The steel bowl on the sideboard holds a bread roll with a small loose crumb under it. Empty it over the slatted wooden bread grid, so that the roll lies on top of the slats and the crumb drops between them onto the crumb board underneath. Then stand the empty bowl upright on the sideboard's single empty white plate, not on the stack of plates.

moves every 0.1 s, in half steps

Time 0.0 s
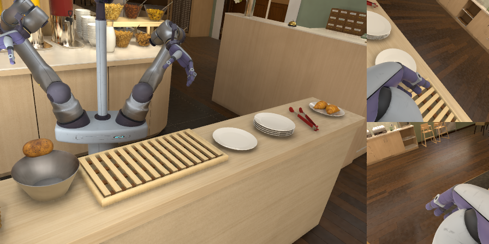C527 R324599545504572431401513507106t516488636i528615637m506616638r482616634 L506597556479549415408460499105t517512636i528385637m505384638r482384634

Li500501500r500501500
L495500494501504497500t500494501i499506501m500506500r501506500
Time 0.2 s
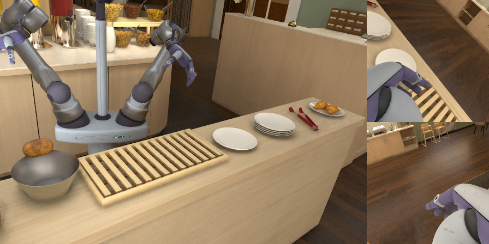C527 R324599545504572431401513507106t516488636i528615637m506616638r482616634 L506597556479549415408460499105t517512636i528385637m506384638r482384634

L488500486502508495500t500489501i499511501m500512500r501512500
L482498478504514494500t500488501i499513500m500512500r501512500
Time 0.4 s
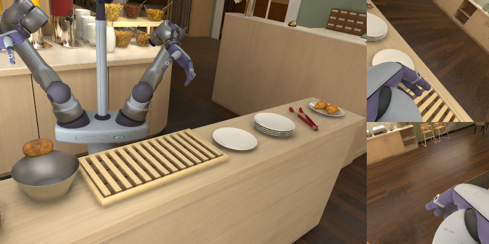C527 R324599545504572431401513507106t516488636i528615637m505616638r482616634 L504597554477551417407463503094t517504637i528394638m505393638r483393634

L478498473503518492500t500488500i499511500m500512500r501512500
L471498465504522489500t500489500i499510500m500512500r501512500
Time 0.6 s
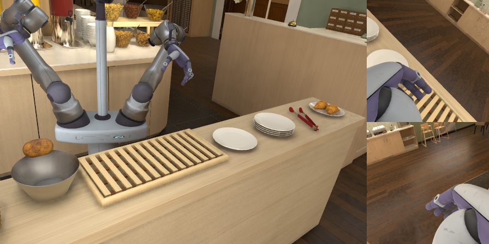C527 R324599545504572431401513507106t516488636i528615637m505616638r482616634 L501597551473552419407466509079t517497637i527401638m505400638r484400634

L466498459504526487500t500489500i499512500m500512500r501512500
L460498453505530484500t500489500i499511500m500512500r501512500
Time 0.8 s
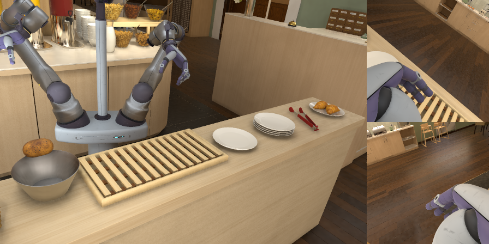C527 R324599545504572431401513507106t516488636i528615637m505616638r482616634 L497597546467556424406470518065t517490637i526409638m506408638r485408634

L458498452503532483500t500490500i499511500m500511500r501510500
L455500451502534481500t500492500i500505500m500505500r500505500
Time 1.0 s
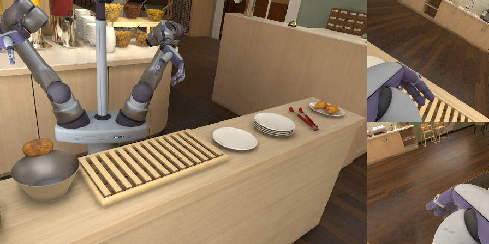C527 R324599545504572431401513507106t516488636i528615637m505616638r482616634 L493597542463558428407475527055t517485637i526414638m505413638r485413634

L459502454502532481500t500498500i500503500m500503500r500503500
L458502452502532481500t500502500i500502500
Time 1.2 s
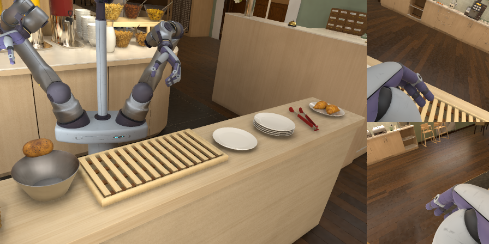C527 R324599545504572431401513507106t516488636i528615637m506616638r482616634 L487598536458563434410483541049t517482637i525416638m506416638r485415634

L457504455501532484500t500497499i500504499m500503499
L457506455500534482500t500498500i500501500m500501500
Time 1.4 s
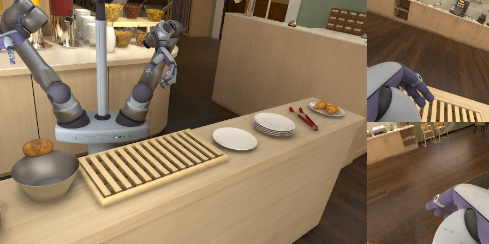C527 R324599545504572431401513507106t516488636i528615637m506616638r482616634 L482598531454566440415488552047t517481637i525418638m505417638r485416634

L458506456498532483500t500495500i500502500m500502500
L458506456498532483500t499500500i500498500m500499500
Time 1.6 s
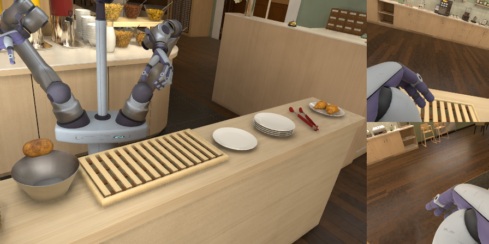C527 R324599545504572431401513507106t516488636i528615637m505616638r482616634 L477599527452569446422494562044t517479637i525419638m505418638r485416634

L458508456497532481500m500499500
L458510456495532482500t500501500
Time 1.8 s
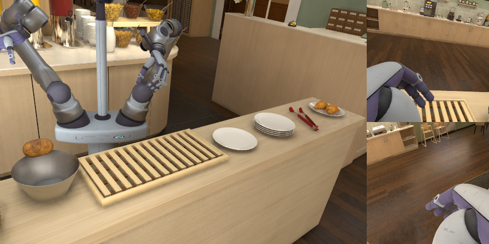C527 R324599545504572431401513507106t516488636i528615637m506616638r482616634 L473600522450572452430500571047t516480637i525417638m505417638r485416634

L458510456494532483500
L459512458493530481500
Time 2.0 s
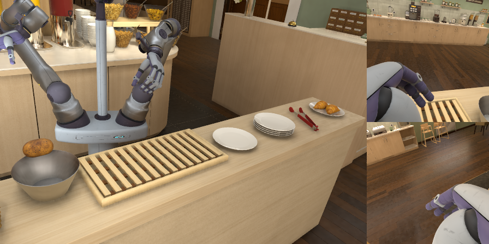C527 R324599545504572431401513507106t516488636i528615637m505616638r482616634 L468601517449574456439506579047t516480637i525417638m506417638r485416634

L459514458493530481500
L459514458493532481500
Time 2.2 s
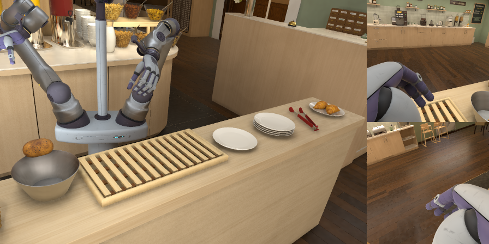C527 R324599545504572431401513507106t516488636i528615637m506616638r482616634 L463603513450577460450512586047t516480637i525417638m505417638r485416634

L460516455491532482500
L460516457489530483500
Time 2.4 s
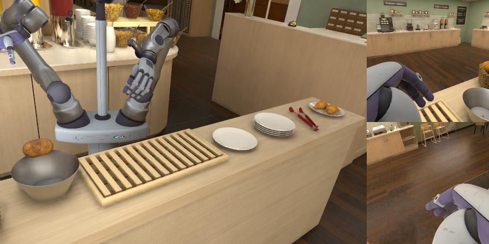C527 R324599545504572431401513507106t516488636i528615637m506616638r482616634 L459605508451579463461518590047t516480637i525417638m505417638r485416634

L460518457489530483500
L461518459488530481500
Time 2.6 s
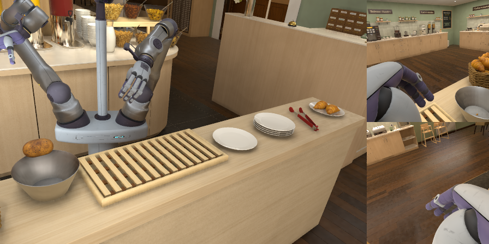C527 R324599545504572431401513507106t516488636i528615637m505616638r482616634 L455607504452581466473524593047t516480637i525417638m505417638r485416634

L462520456487530482500
L463522458485528483500
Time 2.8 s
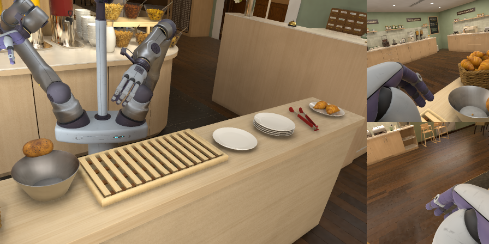C527 R324599545504572431401513507106t516488636i528615637m506616638r482616634 L451609501453582467483529594047t516480637i525417638m505417638r485416634

L463524458485528483500
L463524458483528484500
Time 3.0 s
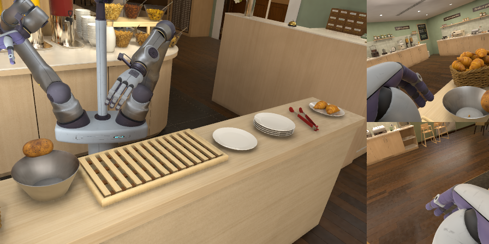C527 R324599545504572431401513507106t516488636i528615637m505616638r482616634 L446612495456583467498536593047t516480637i525417638m505417638r485416634

L464528455481528485500
L464530455480526483500
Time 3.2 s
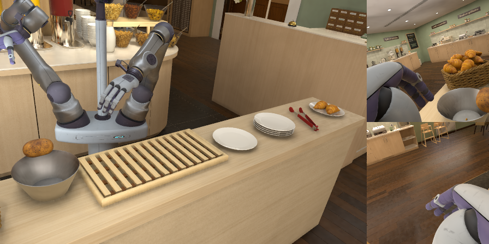C527 R324599545504572431401513507106t516488636i528615637m506616638r482616634 L443615491457584466508541591047t516480637i525417638m506417638r485416634

L464532455478524484500
L463536454477524485500
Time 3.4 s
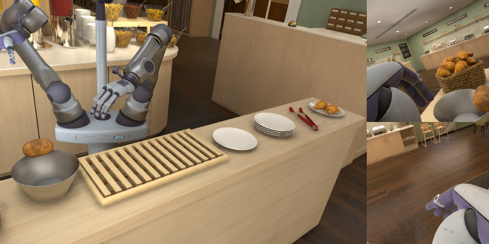C527 R324599545504572431401513507106t516488636i528615637m505616638r482616634 L438619485459583463522548585047t516480637i525417638m506417638r485416634

L465540453477524485500
L464546451477524485500
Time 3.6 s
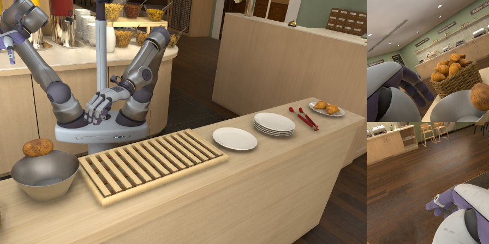C527 R324599545504572431401513507106t516488636i528615637m505616638r482616634 L435624480460582460532554578047t516480637i525417638m506417638r485416634

L461554450475522486500
L464558451476518488500
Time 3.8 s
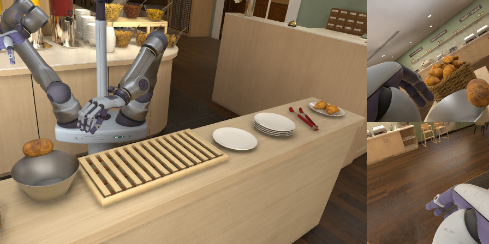C527 R324599545504572431401513507106t516488636i528615637m506616638r482616634 L430630474461580455541559570047t517480637i525417638m506417638r485416634

L469560455479514490500
L478550469486508494500
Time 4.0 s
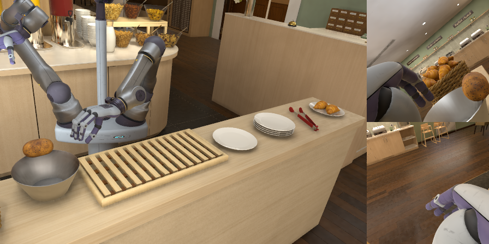C527 R324599545504572431401513507106t516488636i528615637m505616638r482616634 L427636470461579452546562564047t517480637i525417638m506417638r485416634

L486536480492502497500
L494518492497500499500
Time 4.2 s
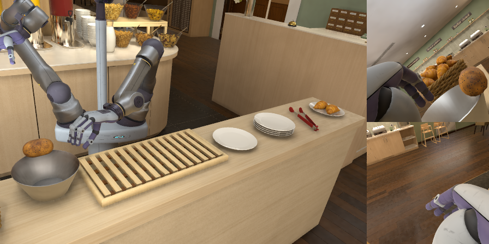C527 R324599545504572431401513507106t516488636i528615637m506616638r482616634 L426639468462578450547563562047t517480637i525417638m505417638r485416634

L498508496
hold
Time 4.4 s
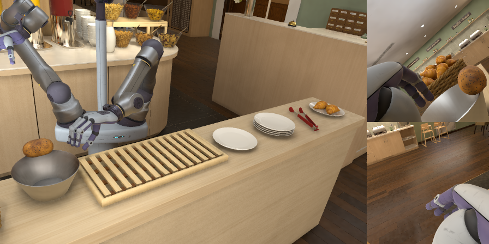C527 R324599545504572431401513507106t516488636i528615637m506616638r482616634 L426639468462578450547563562047t517480637i525417638m505417638r485416634

L500500500
Lt500499500r500501500
L498504501t500495500i500505500m500505500r500505500
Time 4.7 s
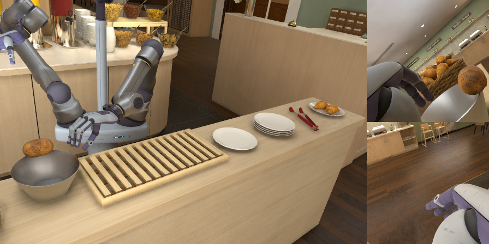C527 R324599545504572431401513507106t516488636i528615637m506616638r482616634 L426639468462578450547563562047t517480637i525417638m506417638r485416634

L494512501t500495500
L487526497t500495500m500505500r500505500
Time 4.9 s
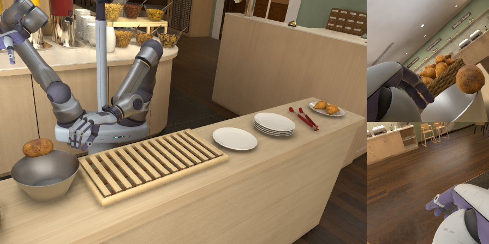C527 R324599545504572431401513507106t516488636i528615637m505616638r482616634 L425641468462578450547563562039t517476637i525420638m505420638r486420634

L481540494t500496500i500504500m500505500r500505500
L479550490t500496500i500504500m500505500r500505500
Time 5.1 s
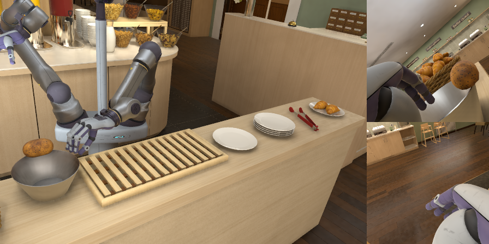C527 R324599545504572431401513507106t516488636i528615637m505616638r482616634 L423646467462578450547563562033t517474637i525423638m505424638r486424634

L478552487t500496500i500504500m500505500r500505500
L478552484t500496500i500504500m500505500r500505500
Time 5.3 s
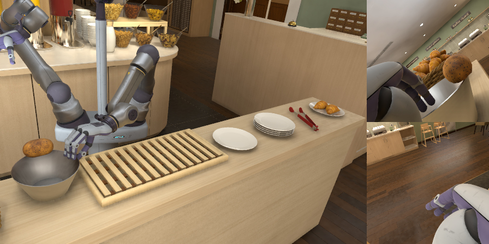C527 R324599545504572431401513507106t516488636i528615637m505616638r482616634 L421652465462578450547563562028t517471637i525425638m505427638r486427634

L480552483t500496500i500504500m500505500r500505500
L487542487t500495500i500504500m500505500r500505500
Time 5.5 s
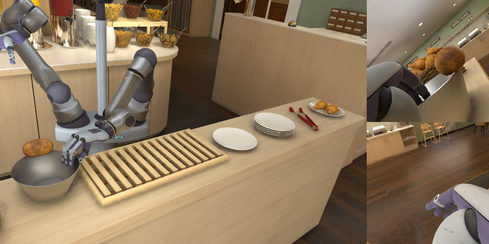C527 R324599545504572431401513507106t516488636i528615637m505616638r482616634 L419657464462578450547563562023t517469637i524428638m506430638r487430634

L491528491t500495500i500504500m500505500r500505500
L495514494t500495500i500504500m500505500r500505500
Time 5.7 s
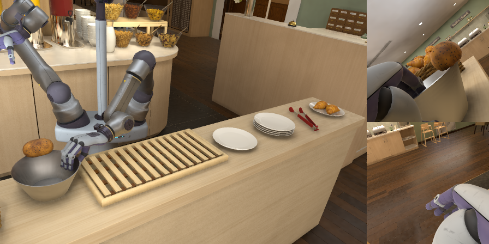C527 R324599545504572431401513507106t516488636i528615637m506616638r482616634 L418660463462578450547563562017t517466637i524431638m505434638r487433634

Lt500495500i500504500m500505500r500505500
Lt500495500i500504500m500505500r500505500
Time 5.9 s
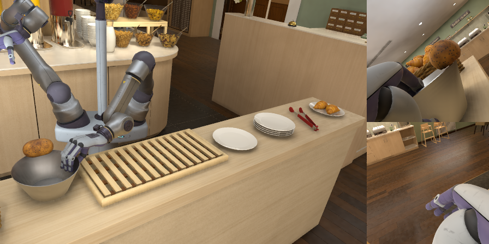C527 R324599545504572431401513507106t516488636i528615637m506616638r482616634 L418660463462578450547563562011t517463637i524433638m505437638r487436634

Lt499495500i500504500m500505500r501506500
Lt499495500i500504500m500505500r500500499
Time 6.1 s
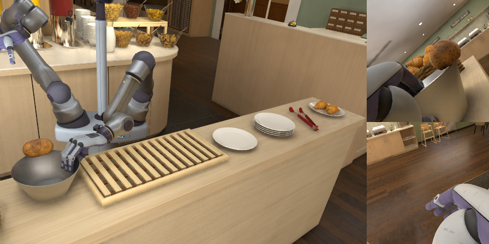C527 R324599545504572431401513507106t516488636i528615637m506616638r482616634 L418660463462578450547563562005t517460637i524436638m506440638r487438635

Lt500495500i500505500m500505500r500499499
Li500505500
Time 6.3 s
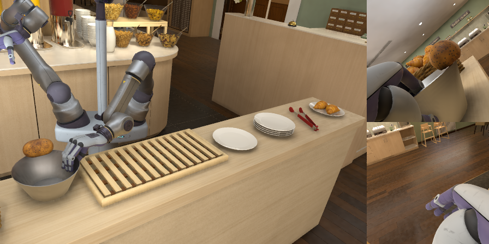C527 R324599545504572431401513507106t516488636i528615637m505616638r482616634 L418660463462578450547563562001t516458637i523439638m506441639r487436634

Lt500500499i500505500m500500499
Li500505500m500500499
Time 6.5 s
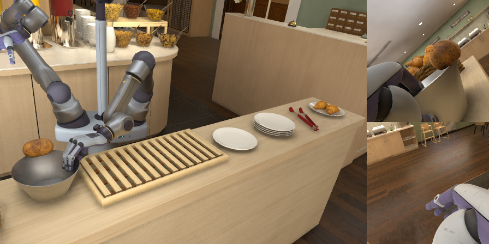C527 R324599545504572431401513507106t516488636i528615637m505616638r482616634 L418660463462578450547563562001t516458637i523440638m505441638r487436634

Lt502482494i499507497m500507497r500502499
Lt504468487i499515493m500511495r500504499
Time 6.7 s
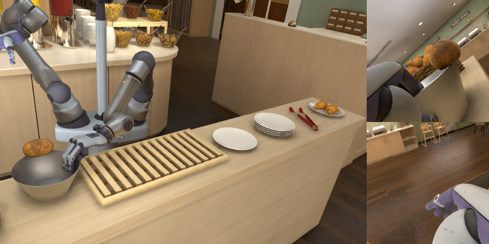C527 R324599545504572431401513507106t516488636i528615637m505616638r482616634 L418660463462578450547563562000t517456637i523441638m505442638r487436633

Lt505460480i498520489m500514493r500505498
Li498521489
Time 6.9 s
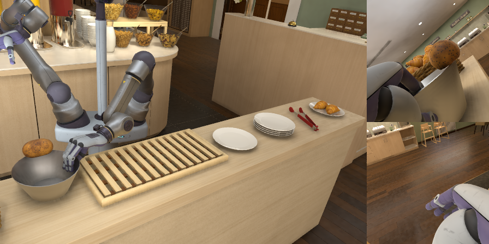C527 R324599545504572431401513507106t516488636i528615637m505616638r482616634 L418660463462578450547563562000t517455636i523441638m506442638r487437634

Lt505463480r500506498
Li498522489r500505498
Lm500514492
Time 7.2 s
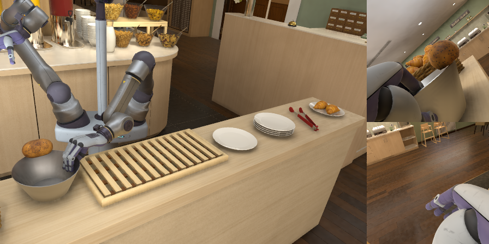C527 R324599545504572431401513507106t516488636i528615637m506616638r482616634 L418660463462578450547563562000t517454636i523441638m506442638r487437633

hold
L500498500
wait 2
L500490500502498504500
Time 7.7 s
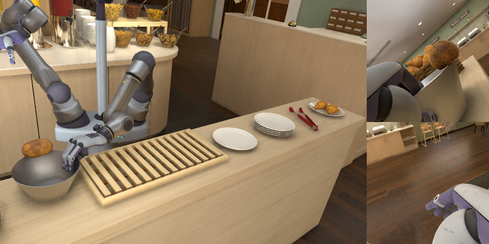C527 R324599545504572431401513507106t516488636i528615637m506616638r482616634 L418660463462578450547563562000t517454636i523441638m506442638r487437633

L498482501505496506500
L495472503509492509500
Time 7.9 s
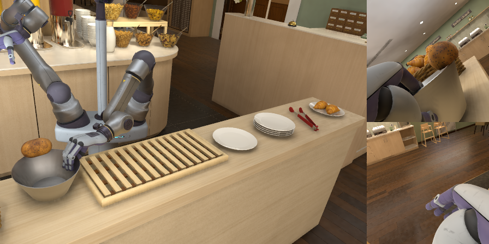C527 R324599545504572431401513507106t516488636i528615637m506616638r482616634 L418658463461578451545562564000t517454636i523441638m506442638r487438633

L493462504511488512500
L494456505511486512500
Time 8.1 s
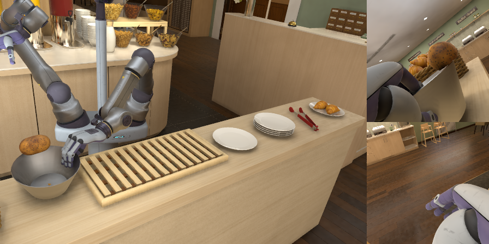C527 R324599545504572431401513507106t516488636i528615637m506616638r482616634 L417655463460579453540561569000t517454636i523441638m506442638r487438633

L497452508513486512500
L505446515511484508500
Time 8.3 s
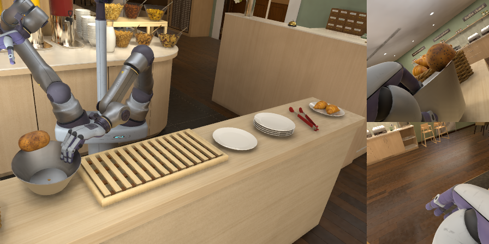C527 R324599545504572431401513507106t516488636i528615637m505616638r482616634 L416650464459580455534559573000t517454636i523440638m505442638r487438633

L516442523507484501500
L532452533499488489500t504464481i498523488r500503499
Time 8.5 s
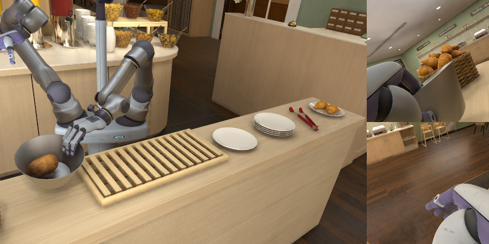C527 R324599545504572431401513507106t516488636i528615637m505616638r482616634 L418644466462581455529557577000t517454636i523440638m505442638r487439633

L548464541494492479500
L557478545490496471500
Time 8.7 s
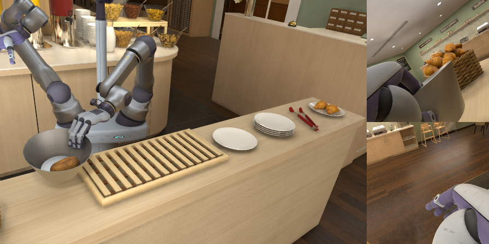C527 R324599545504572431401513507106t516488636i528615637m506616638r482616634 L422641469467582453529556577000t517454636i523440638m506443638r487439633

L557484547486498469500
L557486547486498469500
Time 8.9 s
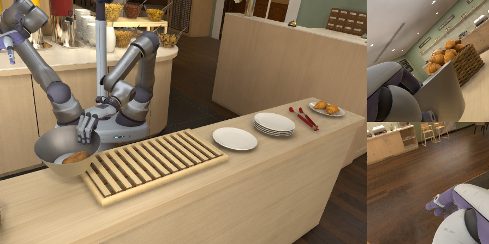C527 R324599545504572431401513507106t516488636i528615637m506616638r482616634 L430639475479583448536556575000t517454636i523440638m506442638r487439633

L557488547489496470500
L560490548489496470500
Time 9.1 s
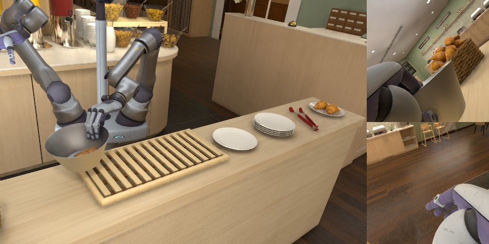C527 R324599545504572431401513507106t516488636i528615637m506616638r482616634 L435638479486583445540555573000t517454636i523440638m505442638r487439633

L564492551491494469500
L565492553492490471500
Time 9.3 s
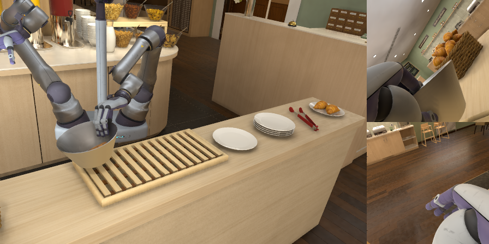C527 R324599545504572431401513507106t516488636i528615637m506616638r482616634 L444637486499581442546552572000t517454636i523440638m506442638r487439633

L566492556494488470500
L570492559496486470500
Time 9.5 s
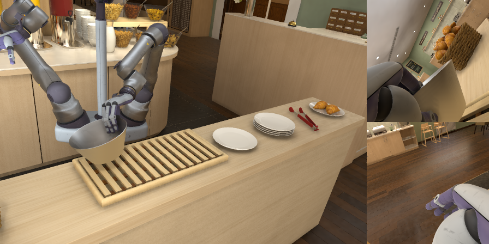C527 R324599545504572431401513507106t516488636i528615637m505616638r482616634 L451636492510579440548549573000t517454636i523440638m505442638r487439633

L572494562496482470500t503464481
L572494562499480471500
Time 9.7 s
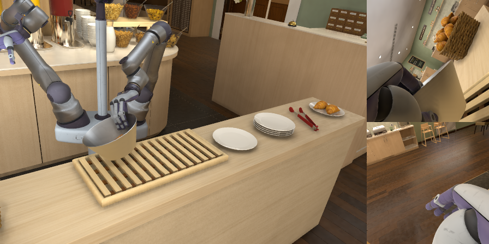C527 R324599545504572431401513507106t516488636i528615637m505616638r482616634 L459635498522577440549545575000t517454636i523440638m506442638r487439633

L573494564501476470500
L571494561503474471500
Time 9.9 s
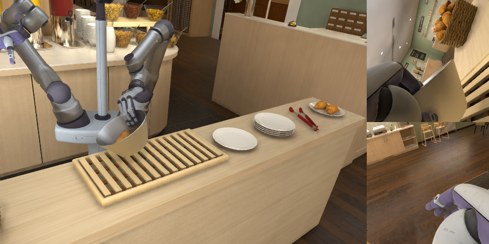C527 R324599545504572431401513507106t516488636i528615637m506616638r482616634 L465634504532575441547541578000t517454636i523441638m506442638r487438633

L567496558506472472500
L565498553507472474500
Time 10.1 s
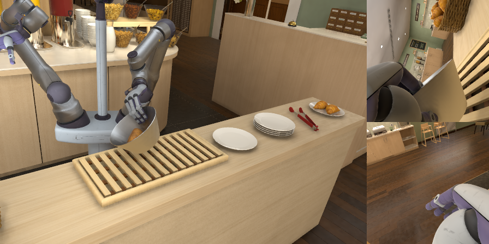C527 R324599545504572431401513507106t516488636i528615637m505616638r482616634 L475634512548571448542533584000t517454636i523441638m505442638r487438633

L561500550507472474500
L557502545509472473500
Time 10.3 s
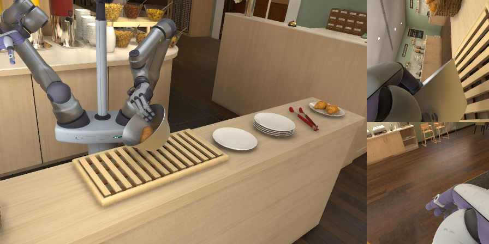C527 R324599545504572431401513507106t516488636i528615637m506616638r482616634 L481633516556568453538529588000t517454636i523441638m505442638r487438633

L554504540510470475500
L550506537510470475500t502465481r500505498
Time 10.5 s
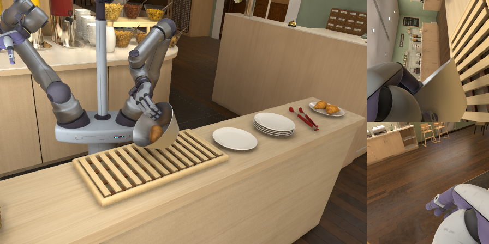C527 R324599545504572431401513507106t516488636i528615637m506616638r482616634 L489634523569563465529521593000t517454636i523441638m506442638r487437633

L545508531509472478500
L540510527506474477500
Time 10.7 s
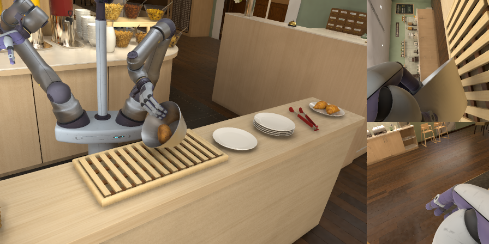C527 R324599545504572431401513507106t516488636i528615637m506616638r482616634 L493634526576559472523516596000t517454636i523441637m506442638r487437633

L536512522506476477500
L530512520504478478500
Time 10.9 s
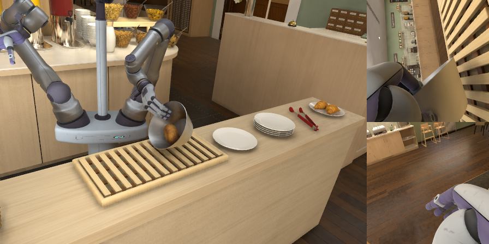C527 R324599545504572431401513507106t516488636i528615637m505616638r482616634 L498636530584552483513511598000t517454636i523441637m506442638r487437634

L526514516503478476500
L519512511502482477500
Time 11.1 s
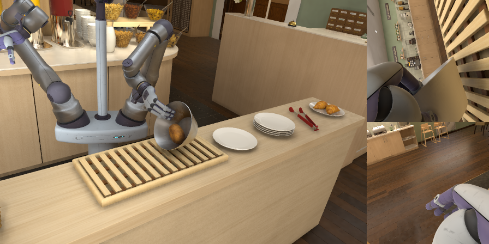C527 R324599545504572431401513507106t516488636i528615637m505616638r482616634 L502637532589545490506508599000t517454636i523441637m505442638r487437634

L513510507500484478500
L509508504500488482500
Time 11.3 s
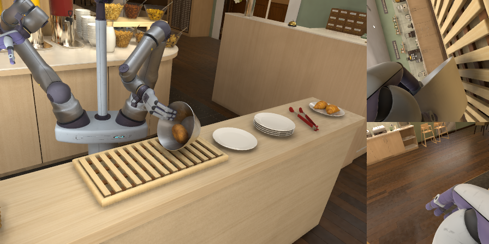C527 R324599545504572431401513507106t516488636i528615637m506616638r482616634 L503638533592538496501508600000t517454636i523441637m505442638r487437634

L505506502501494488500
L503502501499498494500t503465482m500515492r501507497
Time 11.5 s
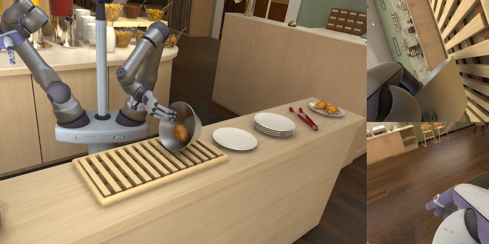C527 R324599545504572431401513507106t516488636i528615637m506616638r482616634 L504638534594535498499507600000t517454636i523441637m505442638r487437634

hold
hold
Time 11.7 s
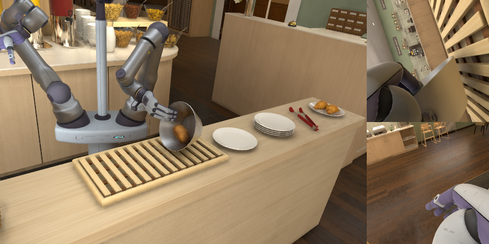C527 R324599545504572431401513507106t516488636i528615637m505616638r482616634 L504638534594533499499507600000t517454636i523441637m506442639r487437634

hold
hold
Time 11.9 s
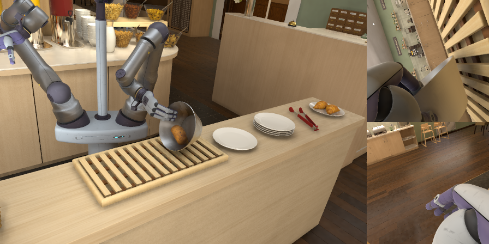C527 R324599545504572431401513507106t516488636i528615637m506616638r482616634 L504638534594533499499507600000t517454636i523441637m505442639r487437634

hold
L500502500
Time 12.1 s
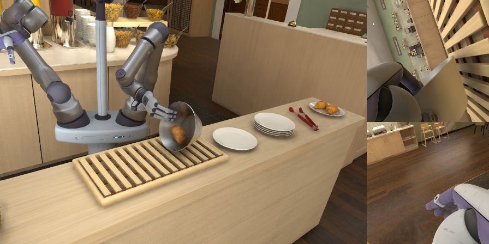C527 R324599545504572431401513507106t516488636i528615637m505616638r482616634 L504638534594533499499507600000t517454636i523441637m506442639r487437634

L500502500497498499500
hold
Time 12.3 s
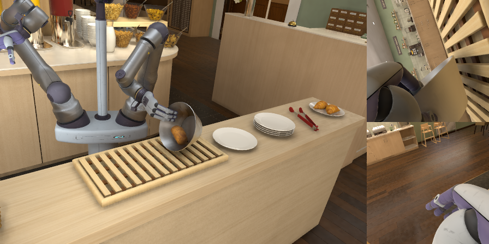C527 R324599545504572431401513507106t516488636i528615637m506616638r482616634 L504639534594533499498508600000t517454636i523441637m506442639r487437634

L500498500499500498500
hold
hold
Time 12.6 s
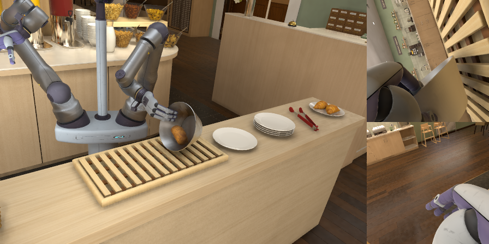C527 R324599545504572431401513507106t516488636i528615637m506616638r482616634 L504639534594533499498508600000t517454636i523441637m505442639r487437634

L500500500500500496500
L503500496503500492500
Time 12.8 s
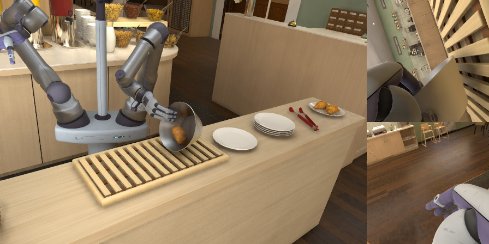C527 R324599545504572431401513507106t516488636i528615637m505616638r482616634 L504639534595532499498507600000t517454636i523441637m505442639r487437634

L506504495506500486500
L511506495507500483500
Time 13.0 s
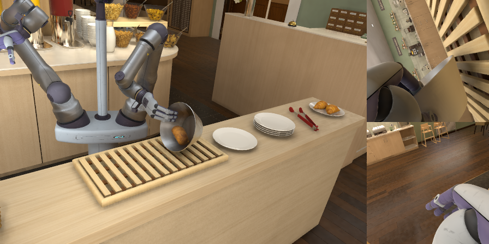C527 R324599545504572431401513507106t516488636i528615637m505616638r482616634 L505639533596528500499505600000t517454636i523441637m505442639r487437634

L511508495507500483500
L511506495506500486500
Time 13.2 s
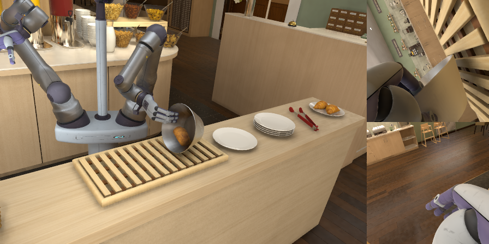C527 R324599545504572431401513507106t516488636i528615637m505616638r482616634 L506639533597522501499502600000t517454636i523441637m505442639r487437634

L509506495506502486500
L507504496506500486500t502466482r501508497
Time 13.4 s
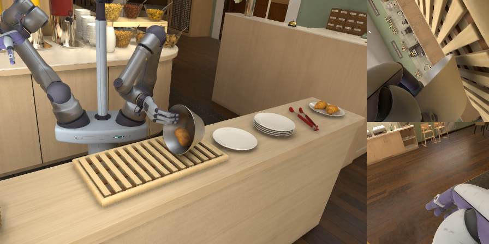C527 R324599545504572431401513507106t516488636i528615637m505616638r482616634 L507640532598517501500499600000t517454636i523442637m506442639r487437634

L502500495506500486500
L501496493504500487500
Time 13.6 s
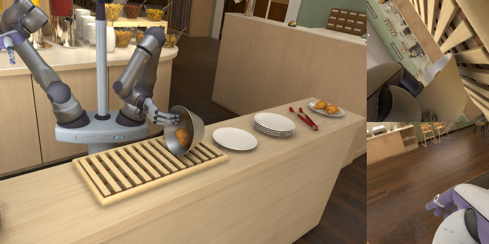C527 R324599545504572431401513507106t516488636i528615637m506616638r482616634 L508640532599512501499496600000t516455636i523442637m505442639r487437634

L499494494504500487500
L496494493507500487500
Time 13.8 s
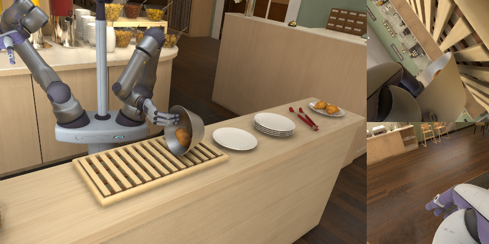C527 R324599545504572431401513507106t516488636i528615637m506616638r482616634 L508639531600508501499494600000t516455636i523442637m505442639r487437634

L496494493507500487500i498520490m500515491
L497494495506500486500
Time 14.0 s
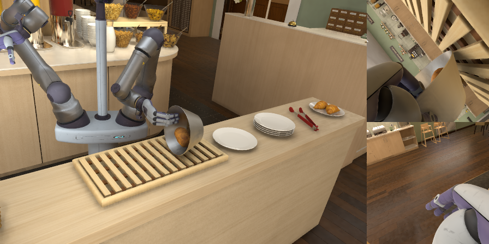C527 R324599545504572431401513507106t516488636i528615637m505616638r482616634 L507639530600505501499492600000t516455636i523442637m505442639r487438634

L497494495504500487500
L496494493504500487500
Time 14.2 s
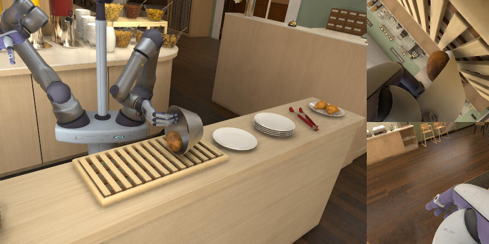C527 R324599545504572431401513507106t516488636i528615637m506616638r482616634 L507638530600498501498489599000t516455637i523442637m505442638r487438634

L496492493506500486500
L495494494506500486500
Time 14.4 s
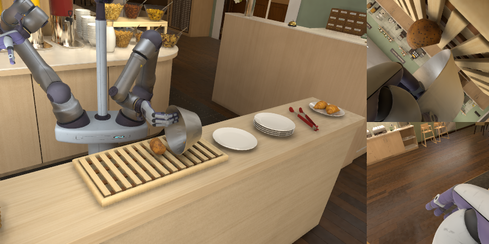C527 R324599545504572431401513507106t516488636i528615637m506616638r482616634 L507637529600493501498486599000t516455637i523442637m506442638r487438634

L495494494504500487500
L493494495505500488500
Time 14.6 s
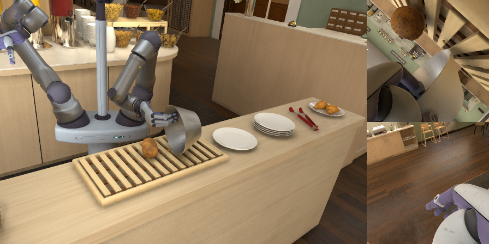C527 R324599545504572431401513507106t516488636i528615637m505616638r482616634 L506636528599490501497485599000t516455637i523442637m506442638r487438634

L493494495507500487500
L493494495508500485500
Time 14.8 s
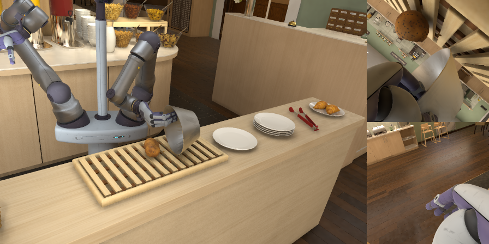C527 R324599545504572431401513507106t516488636i528615637m505616638r482616634 L505635528599484501496481598000t516455637i523442637m506442638r487439633

L490494494507500483500
L487494493507500483500
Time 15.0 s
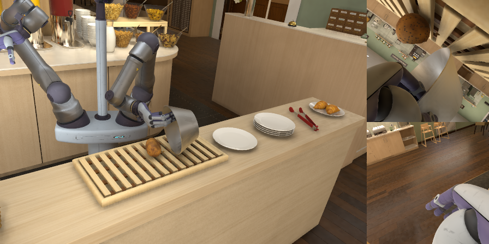C527 R324599545504572431401513507106t516488636i528615637m505616638r482616634 L504634527598478500495479598000t516455637i523442637m506442638r487439633

L490496494506500486500
L495496498504500489500
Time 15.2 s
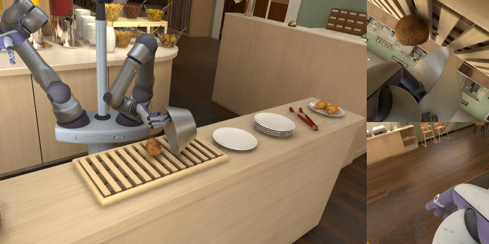C527 R324599545504572431401513507106t516488636i528615637m506616638r482616634 L503634526596473499494476597000t516455637i523443637m505442638r487439633

L504496504
L516496510498500501500
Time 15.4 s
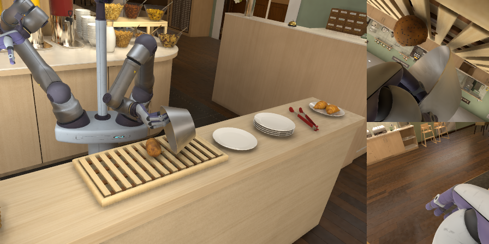C527 R324599545504572431401513507106t516488636i528615637m505616638r482616634 L503633526596471499494475597000t516456637i523443637m506442638r487439633

L531496518494500510500
L541496524490500516500
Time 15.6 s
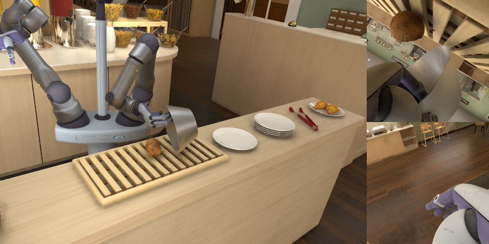C527 R324599545504572431401513507106t516488636i528615637m506616638r482616634 L506633528597474499495477597000t516456637i523443637m506442638r487439633

L541494524487500522500
L535492520484500526500
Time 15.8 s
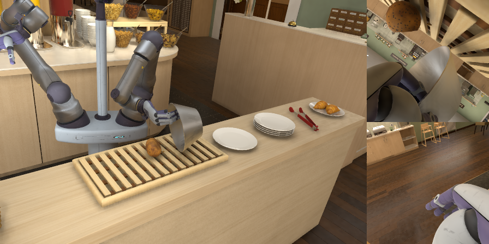C527 R324599545504572431401513507106t516488636i528615637m506616638r482616634 L510633530598480500496479598000t516456637i523443637m505442638r487439633

L528494515484500526500
L520496512487500522500
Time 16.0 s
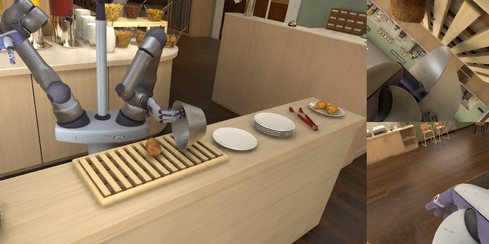C527 R324599545504572431401513507106t516488636i528615637m506616638r482616634 L513633532599490501497485599000t516456637i523443637m506442638r487439633

L513498507492500515500
L507498505494500510500
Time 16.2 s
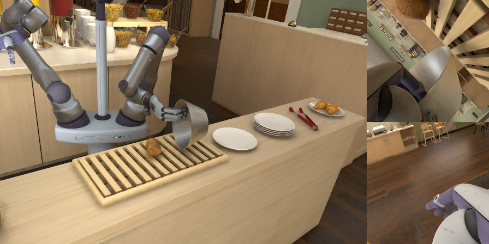C527 R324599545504572431401513507106t516488636i528615637m506616638r482616634 L516633534600499501499489599000t516456637i523443637m505442638r487439633

hold
hold
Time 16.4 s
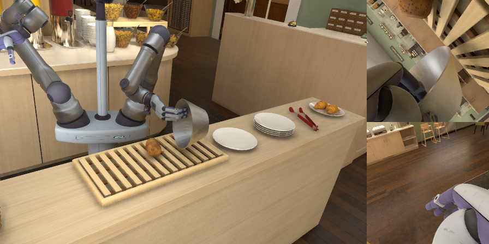C527 R324599545504572431401513507106t516488636i528615637m506616638r482616634 L516633534600501501499490599000t516456637i523443637m506442638r487439633

hold
L503500501496498500500
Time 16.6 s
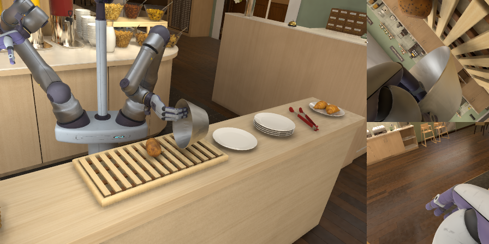C527 R324599545504572431401513507106t516488636i528615637m505616638r482616634 L516633534600501501499490599000t516456637i523443637m505442638r487439633

L506502504492496502500
L510506506485494505500t503464482i499518491r500506497
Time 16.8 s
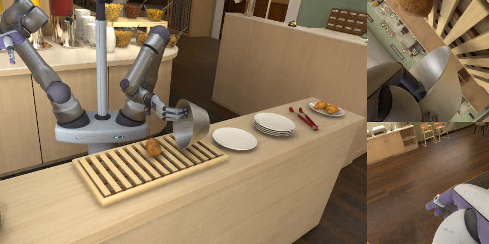C527 R324599545504572431401513507106t516488636i528615637m505616638r482616634 L517634534600502503497492600000t516456637i523443637m505442638r487439633

L513510509477490507500
L518514509473486509500
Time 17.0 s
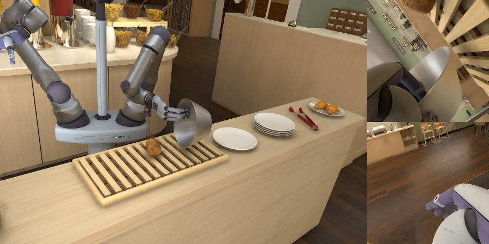C527 R324599545504572431401513507106t516488636i528615637m505616638r482616634 L518635535600505506494500600000t516456637i523443637m506443638r487440633

L522518512470484511500
L524520512466484513500
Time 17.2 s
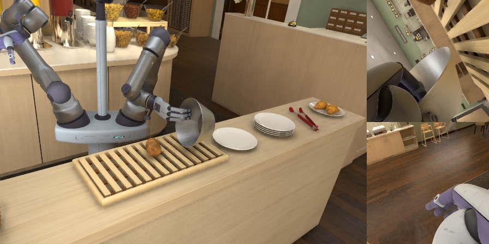C527 R324599545504572431401513507106t516488636i528615637m505616638r482616634 L520637537599511511488511599000t516456637i523443637m506443638r487440633

L526520512466484513500
L530514512468484512500
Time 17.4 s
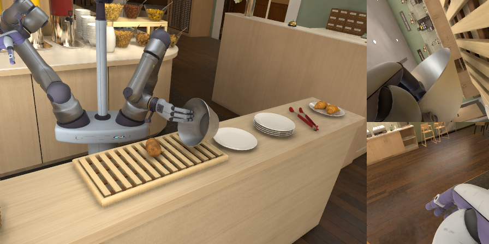C527 R324599545504572431401513507106t516488636i528615637m505616638r482616634 L522639538598516514483520597000t516456637i523443637m506443638r487440633

L533510512468482512500
L536504513466482513500
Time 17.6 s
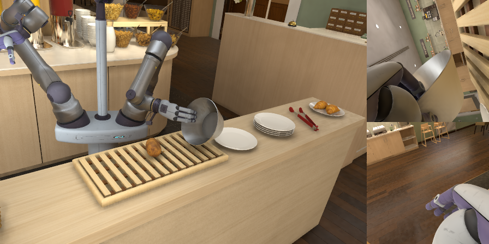C527 R324599545504572431401513507106t516488636i528615637m505616638r482616634 L527641540595524519474532591000t516456637i523443637m506443638r487439633

L536498513465484511500
L538496517467484510500
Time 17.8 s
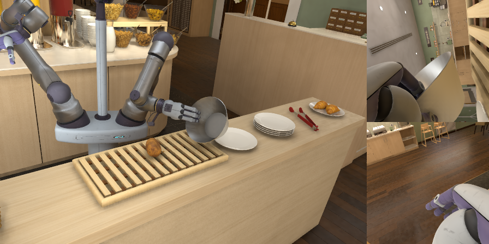C527 R324599545504572431401513507106t516488636i528615637m505616638r482616634 L531641541593531521466542584000t516456637i523443637m506443638r487439633

L539496516468484512500
L543496519468484512500
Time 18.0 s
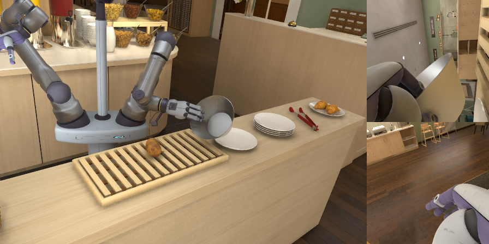C527 R324599545504572431401513507106t516488636i528615637m506616638r482616634 L535641543589539523459550576000t516456637i523442637m506443638r487439633

L543496519468484512500
L543498519468484512500
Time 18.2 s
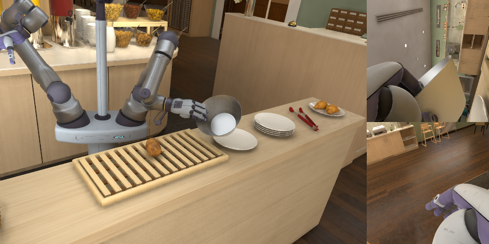C527 R324599545504572431401513507106t516488636i528615637m506616638r482616634 L539641545586546523452556567000t516455637i523442637m505443638r487439633

L541498520468484512500
L540500518467484510500
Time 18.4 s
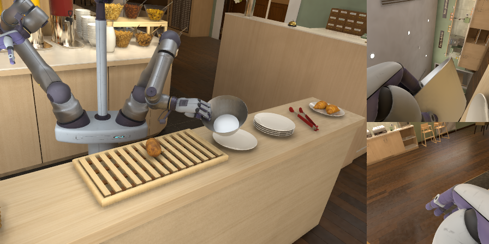C527 R324599545504572431401513507106t516488636i528615637m506616638r482616634 L544642547582553522445561557000t516455637i523441637m505443638r487439633

L538502517467484510500
L539508516468484512500
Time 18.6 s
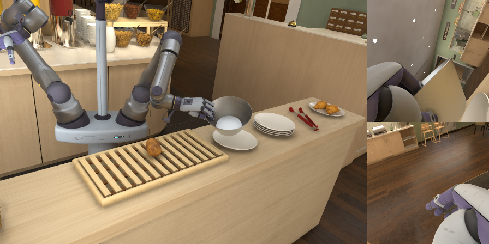C527 R324599545504572431401513507106t516488636i528615637m505616638r482616634 L548642549578559520439565545000t517455637i523441637m505443638r487439633

L536514513468484512500
L535522511468484512500i498521490m500514492
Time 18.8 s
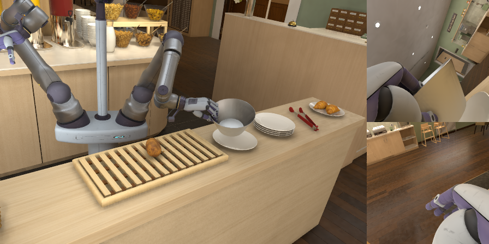C527 R324599545504572431401513507106t516488636i528615637m505616638r482616634 L551644550575564518435566537000t517455637i523441637m505443638r487440633

L531526513468484512500
L526524512471486510500
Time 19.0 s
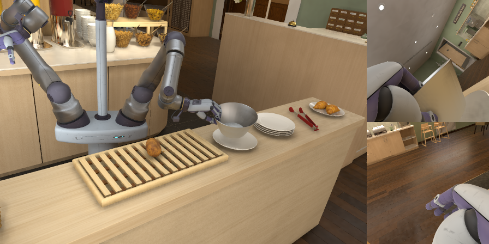C527 R324599545504572431401513507106t516488636i528615637m506616638r482616634 L555648552569571514428566521000t517455637i523441638m506443638r487440632

L520520508477488507500
L514518506485492505500
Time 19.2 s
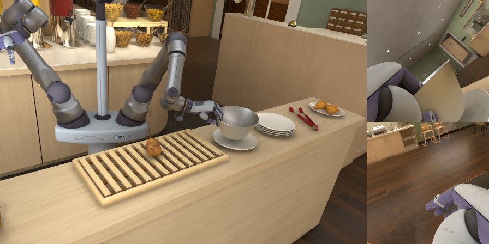C527 R324599545504572431401513507106t516488636i528615637m506616638r482616634 L557650553566574510425565511000t517455637i523440638m506443638r487440632

L511514504492496502500
L505506502
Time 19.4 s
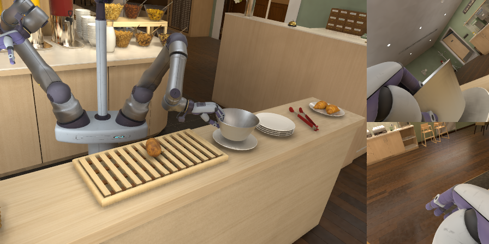C527 R324599545504572431401513507106t516488636i528615637m505616638r482616634 L558652553565575509424565508000t517455637i523440638m505443638r487440632

hold
hold
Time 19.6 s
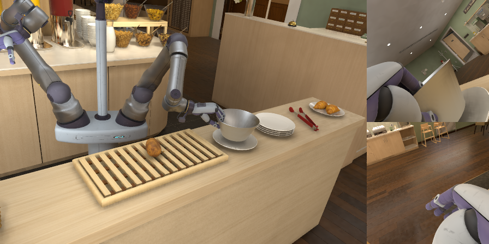C527 R324599545504572431401513507106t516488636i528615637m506616638r482616634 L559652553565575509424565507000t517455637i523440638m505443638r487441632

hold
L500500500
L502504499t503466482i498523488r500504498
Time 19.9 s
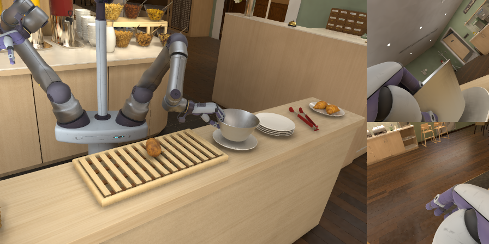C527 R324599545504572431401513507106t516488636i528615637m505616638r482616634 L559652553565575509424565508000t517455637i523440638m506443638r487441632

L504506496
L504508496
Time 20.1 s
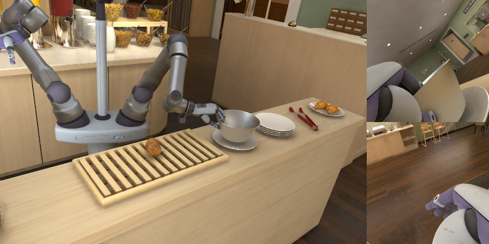C527 R324599545504572431401513507106t516488636i528615637m506616638r482616634 L559653553565575509424565508000t517455636i523441638m506443638r487440632

L504508496
L504508496
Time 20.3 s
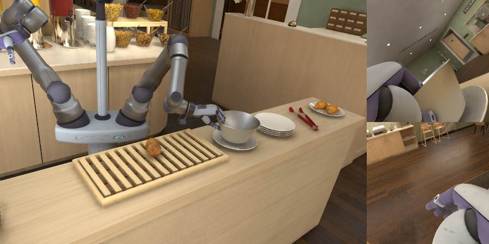C527 R324599545504572431401513507106t516488636i528615637m505616638r482616634 L560654552565575509424565508000t517455636i523441638m505443638r487440632

L504508496
L504508498
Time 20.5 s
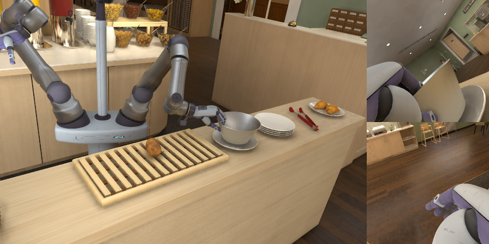C527 R324599545504572431401513507106t516488636i528615637m506616638r482616634 L560655552565575509424565508000t517455636i523441638m505443638r487441632

L502510499
L500510500
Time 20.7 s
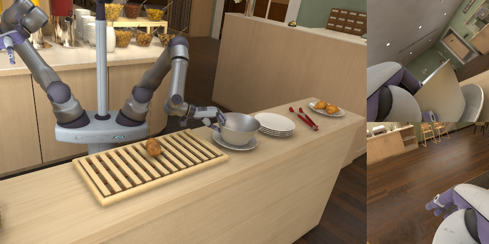C527 R324599545504572431401513507106t516488636i528615637m505616638r482616634 L560657552565575509424565508000t517455636i523441638m505443638r487441632

L500510500
L500510500
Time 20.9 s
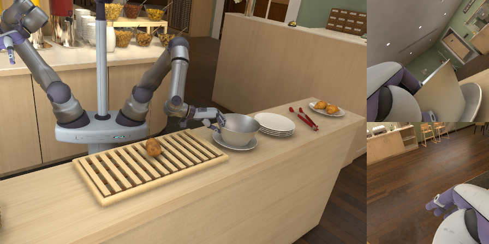C527 R324599545504572431401513507106t516488636i528615637m505616638r482616634 L560658552565575509424565508000t517454636i523440638m506443638r487441632

L500510500
L500498500
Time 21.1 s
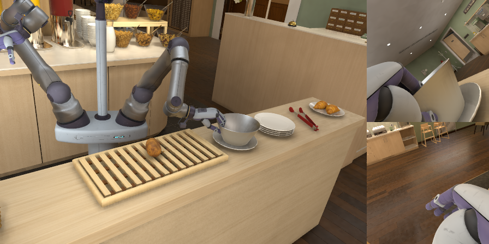C527 R324599545504572431401513507106t516488636i528615637m506616638r482616634 L560658552566575509424565508000t517454636i523440638m505443638r487441632

Lt502467483
hold
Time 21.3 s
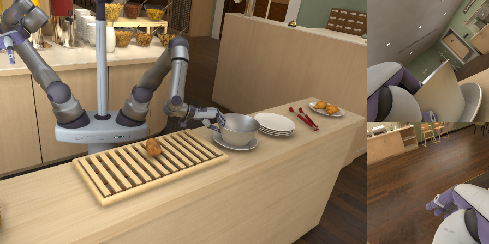C527 R324599545504572431401513507106t516488636i528615637m505616638r482616634 L560658552565575509424565508000t517454636i523440638m505443638r487441632

hold
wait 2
Lt500481492i499513494m500508496r500502499
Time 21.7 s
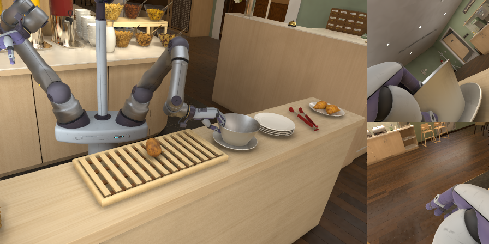C527 R324599545504572431401513507106t516488636i528615637m505616638r482616634 L560658552565575509424565508000t517454636i523440638m506443638r487441632

L500498500t500498500i500501500m500501500r500501500
L500496500t500501500i500499500m500499500r500499500
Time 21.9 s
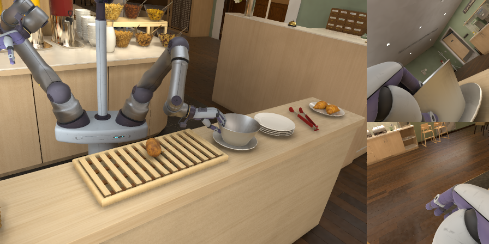C527 R324599545504572431401513507106t516488636i528615637m506616638r482616634 L560657552565575509424565508000t517456637i523439638m506442639r487440633

L497496499t500501500i500499500m500498500r500498500
L496490500t500501499i500498499m500498499r500497500
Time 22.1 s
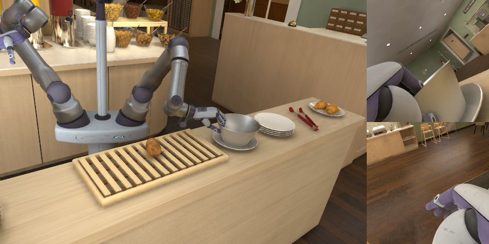C527 R324599545504572431401513507106t516488636i528615637m506616638r482616634 L560657552565575509424565508002t517457637i523438638m505440638r487439632

L488482499t500501499i500498499m500498499r500497500
L479468499t500508500i501492500m500491500r499492501
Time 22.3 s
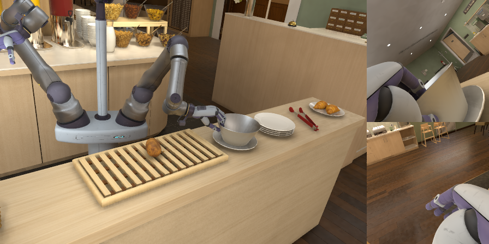C527 R324599545504572431401513507106t516488636i528615637m506616638r482616634 L559654552566575509425565508004t517458636i524436637m506439638r487437633

L468454498t500513500i501487500m500487500r499486501
L454440498t500517500i502483500m500486499
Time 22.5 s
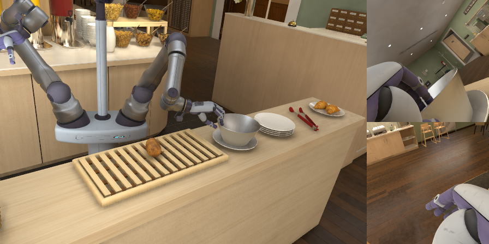C527 R324599545504572431401513507106t516488636i528615637m506616638r482616634 L555649551566575509425565508022t517467637i524427638m505430638r486427633

L441432498501500502500t499518500i502483500m500485499r499487501
L425434498t499518500i502484500m500483500r498482500
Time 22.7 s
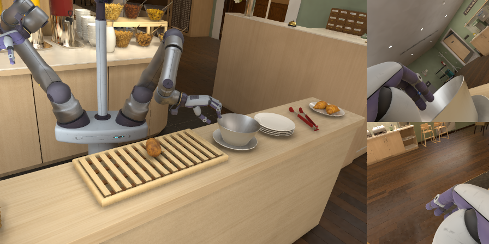C527 R324599545504572431401513507106t516488636i528615637m506616638r482616634 L548641551565575509424565508043t516478637i525416638m506420637r486420634

L418444497t500518500i502484500m500481500r498482501
L422464497t500518500i502483500m500481500r498481500
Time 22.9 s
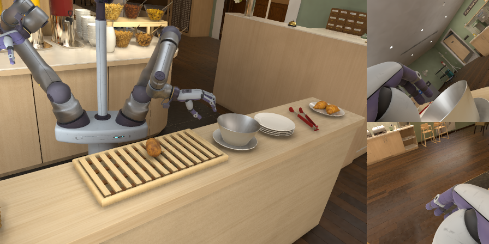C527 R324599545504572431401512508106t516488636i528615637m506616638r482616634 L541637551565575509424565508060t516486637i526408638m505411638r485409634

L431476497t500515500i501486500m500484500r498483500
L452488498i501493500r499490499
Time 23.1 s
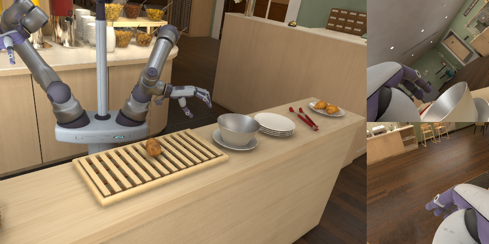C527 R324599545504572431401513507106t516488636i528615637m505616638r482616634 L532633551566575509424565508086t516499637i527396638m506397638r483396634

L470496499m500496500r500497499
L484500499
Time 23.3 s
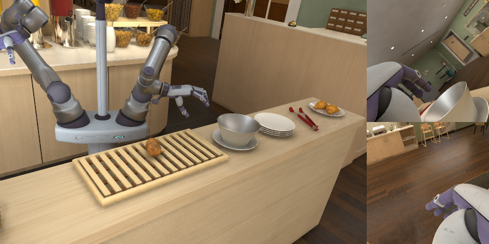C527 R324599545504572431401513507106t516488636i528615637m505616638r482616634 L529633551565575509424565508089t516501637i527396638m505396638r483395634

hold
hold
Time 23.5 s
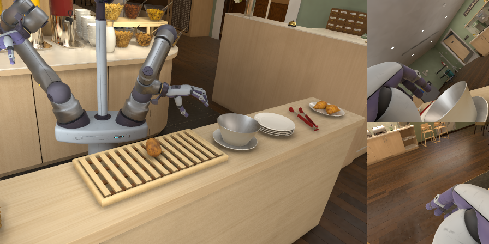C527 R324599545504572431401513507106t516488636i528615637m505616638r482616634 L529633551565575509424565508089t516502637i527396638m505396638r483395633

hold
hold
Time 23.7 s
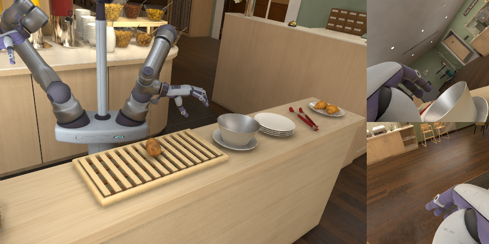C527 R324599545504572431401513507106t516488636i528615637m506616638r482616634 L529633551565575509424565508089t516502637i527396638m505396638r483395633

hold
hold
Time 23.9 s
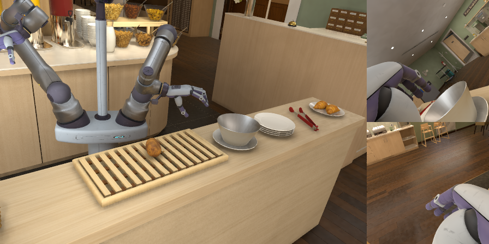C527 R324599545504572431401513507106t516488636i528615637m506616638r482616634 L529633551565575509424565508089t516502637i527396638m506396638r483395633

hold
hold
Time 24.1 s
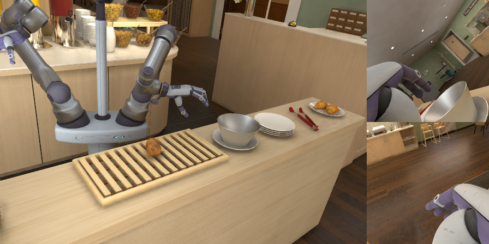C527 R324599545504572431401513507106t516488636i528615637m505616638r482616634 L529633551565575509424565508089t516502637i527396638m505396638r483395633

done
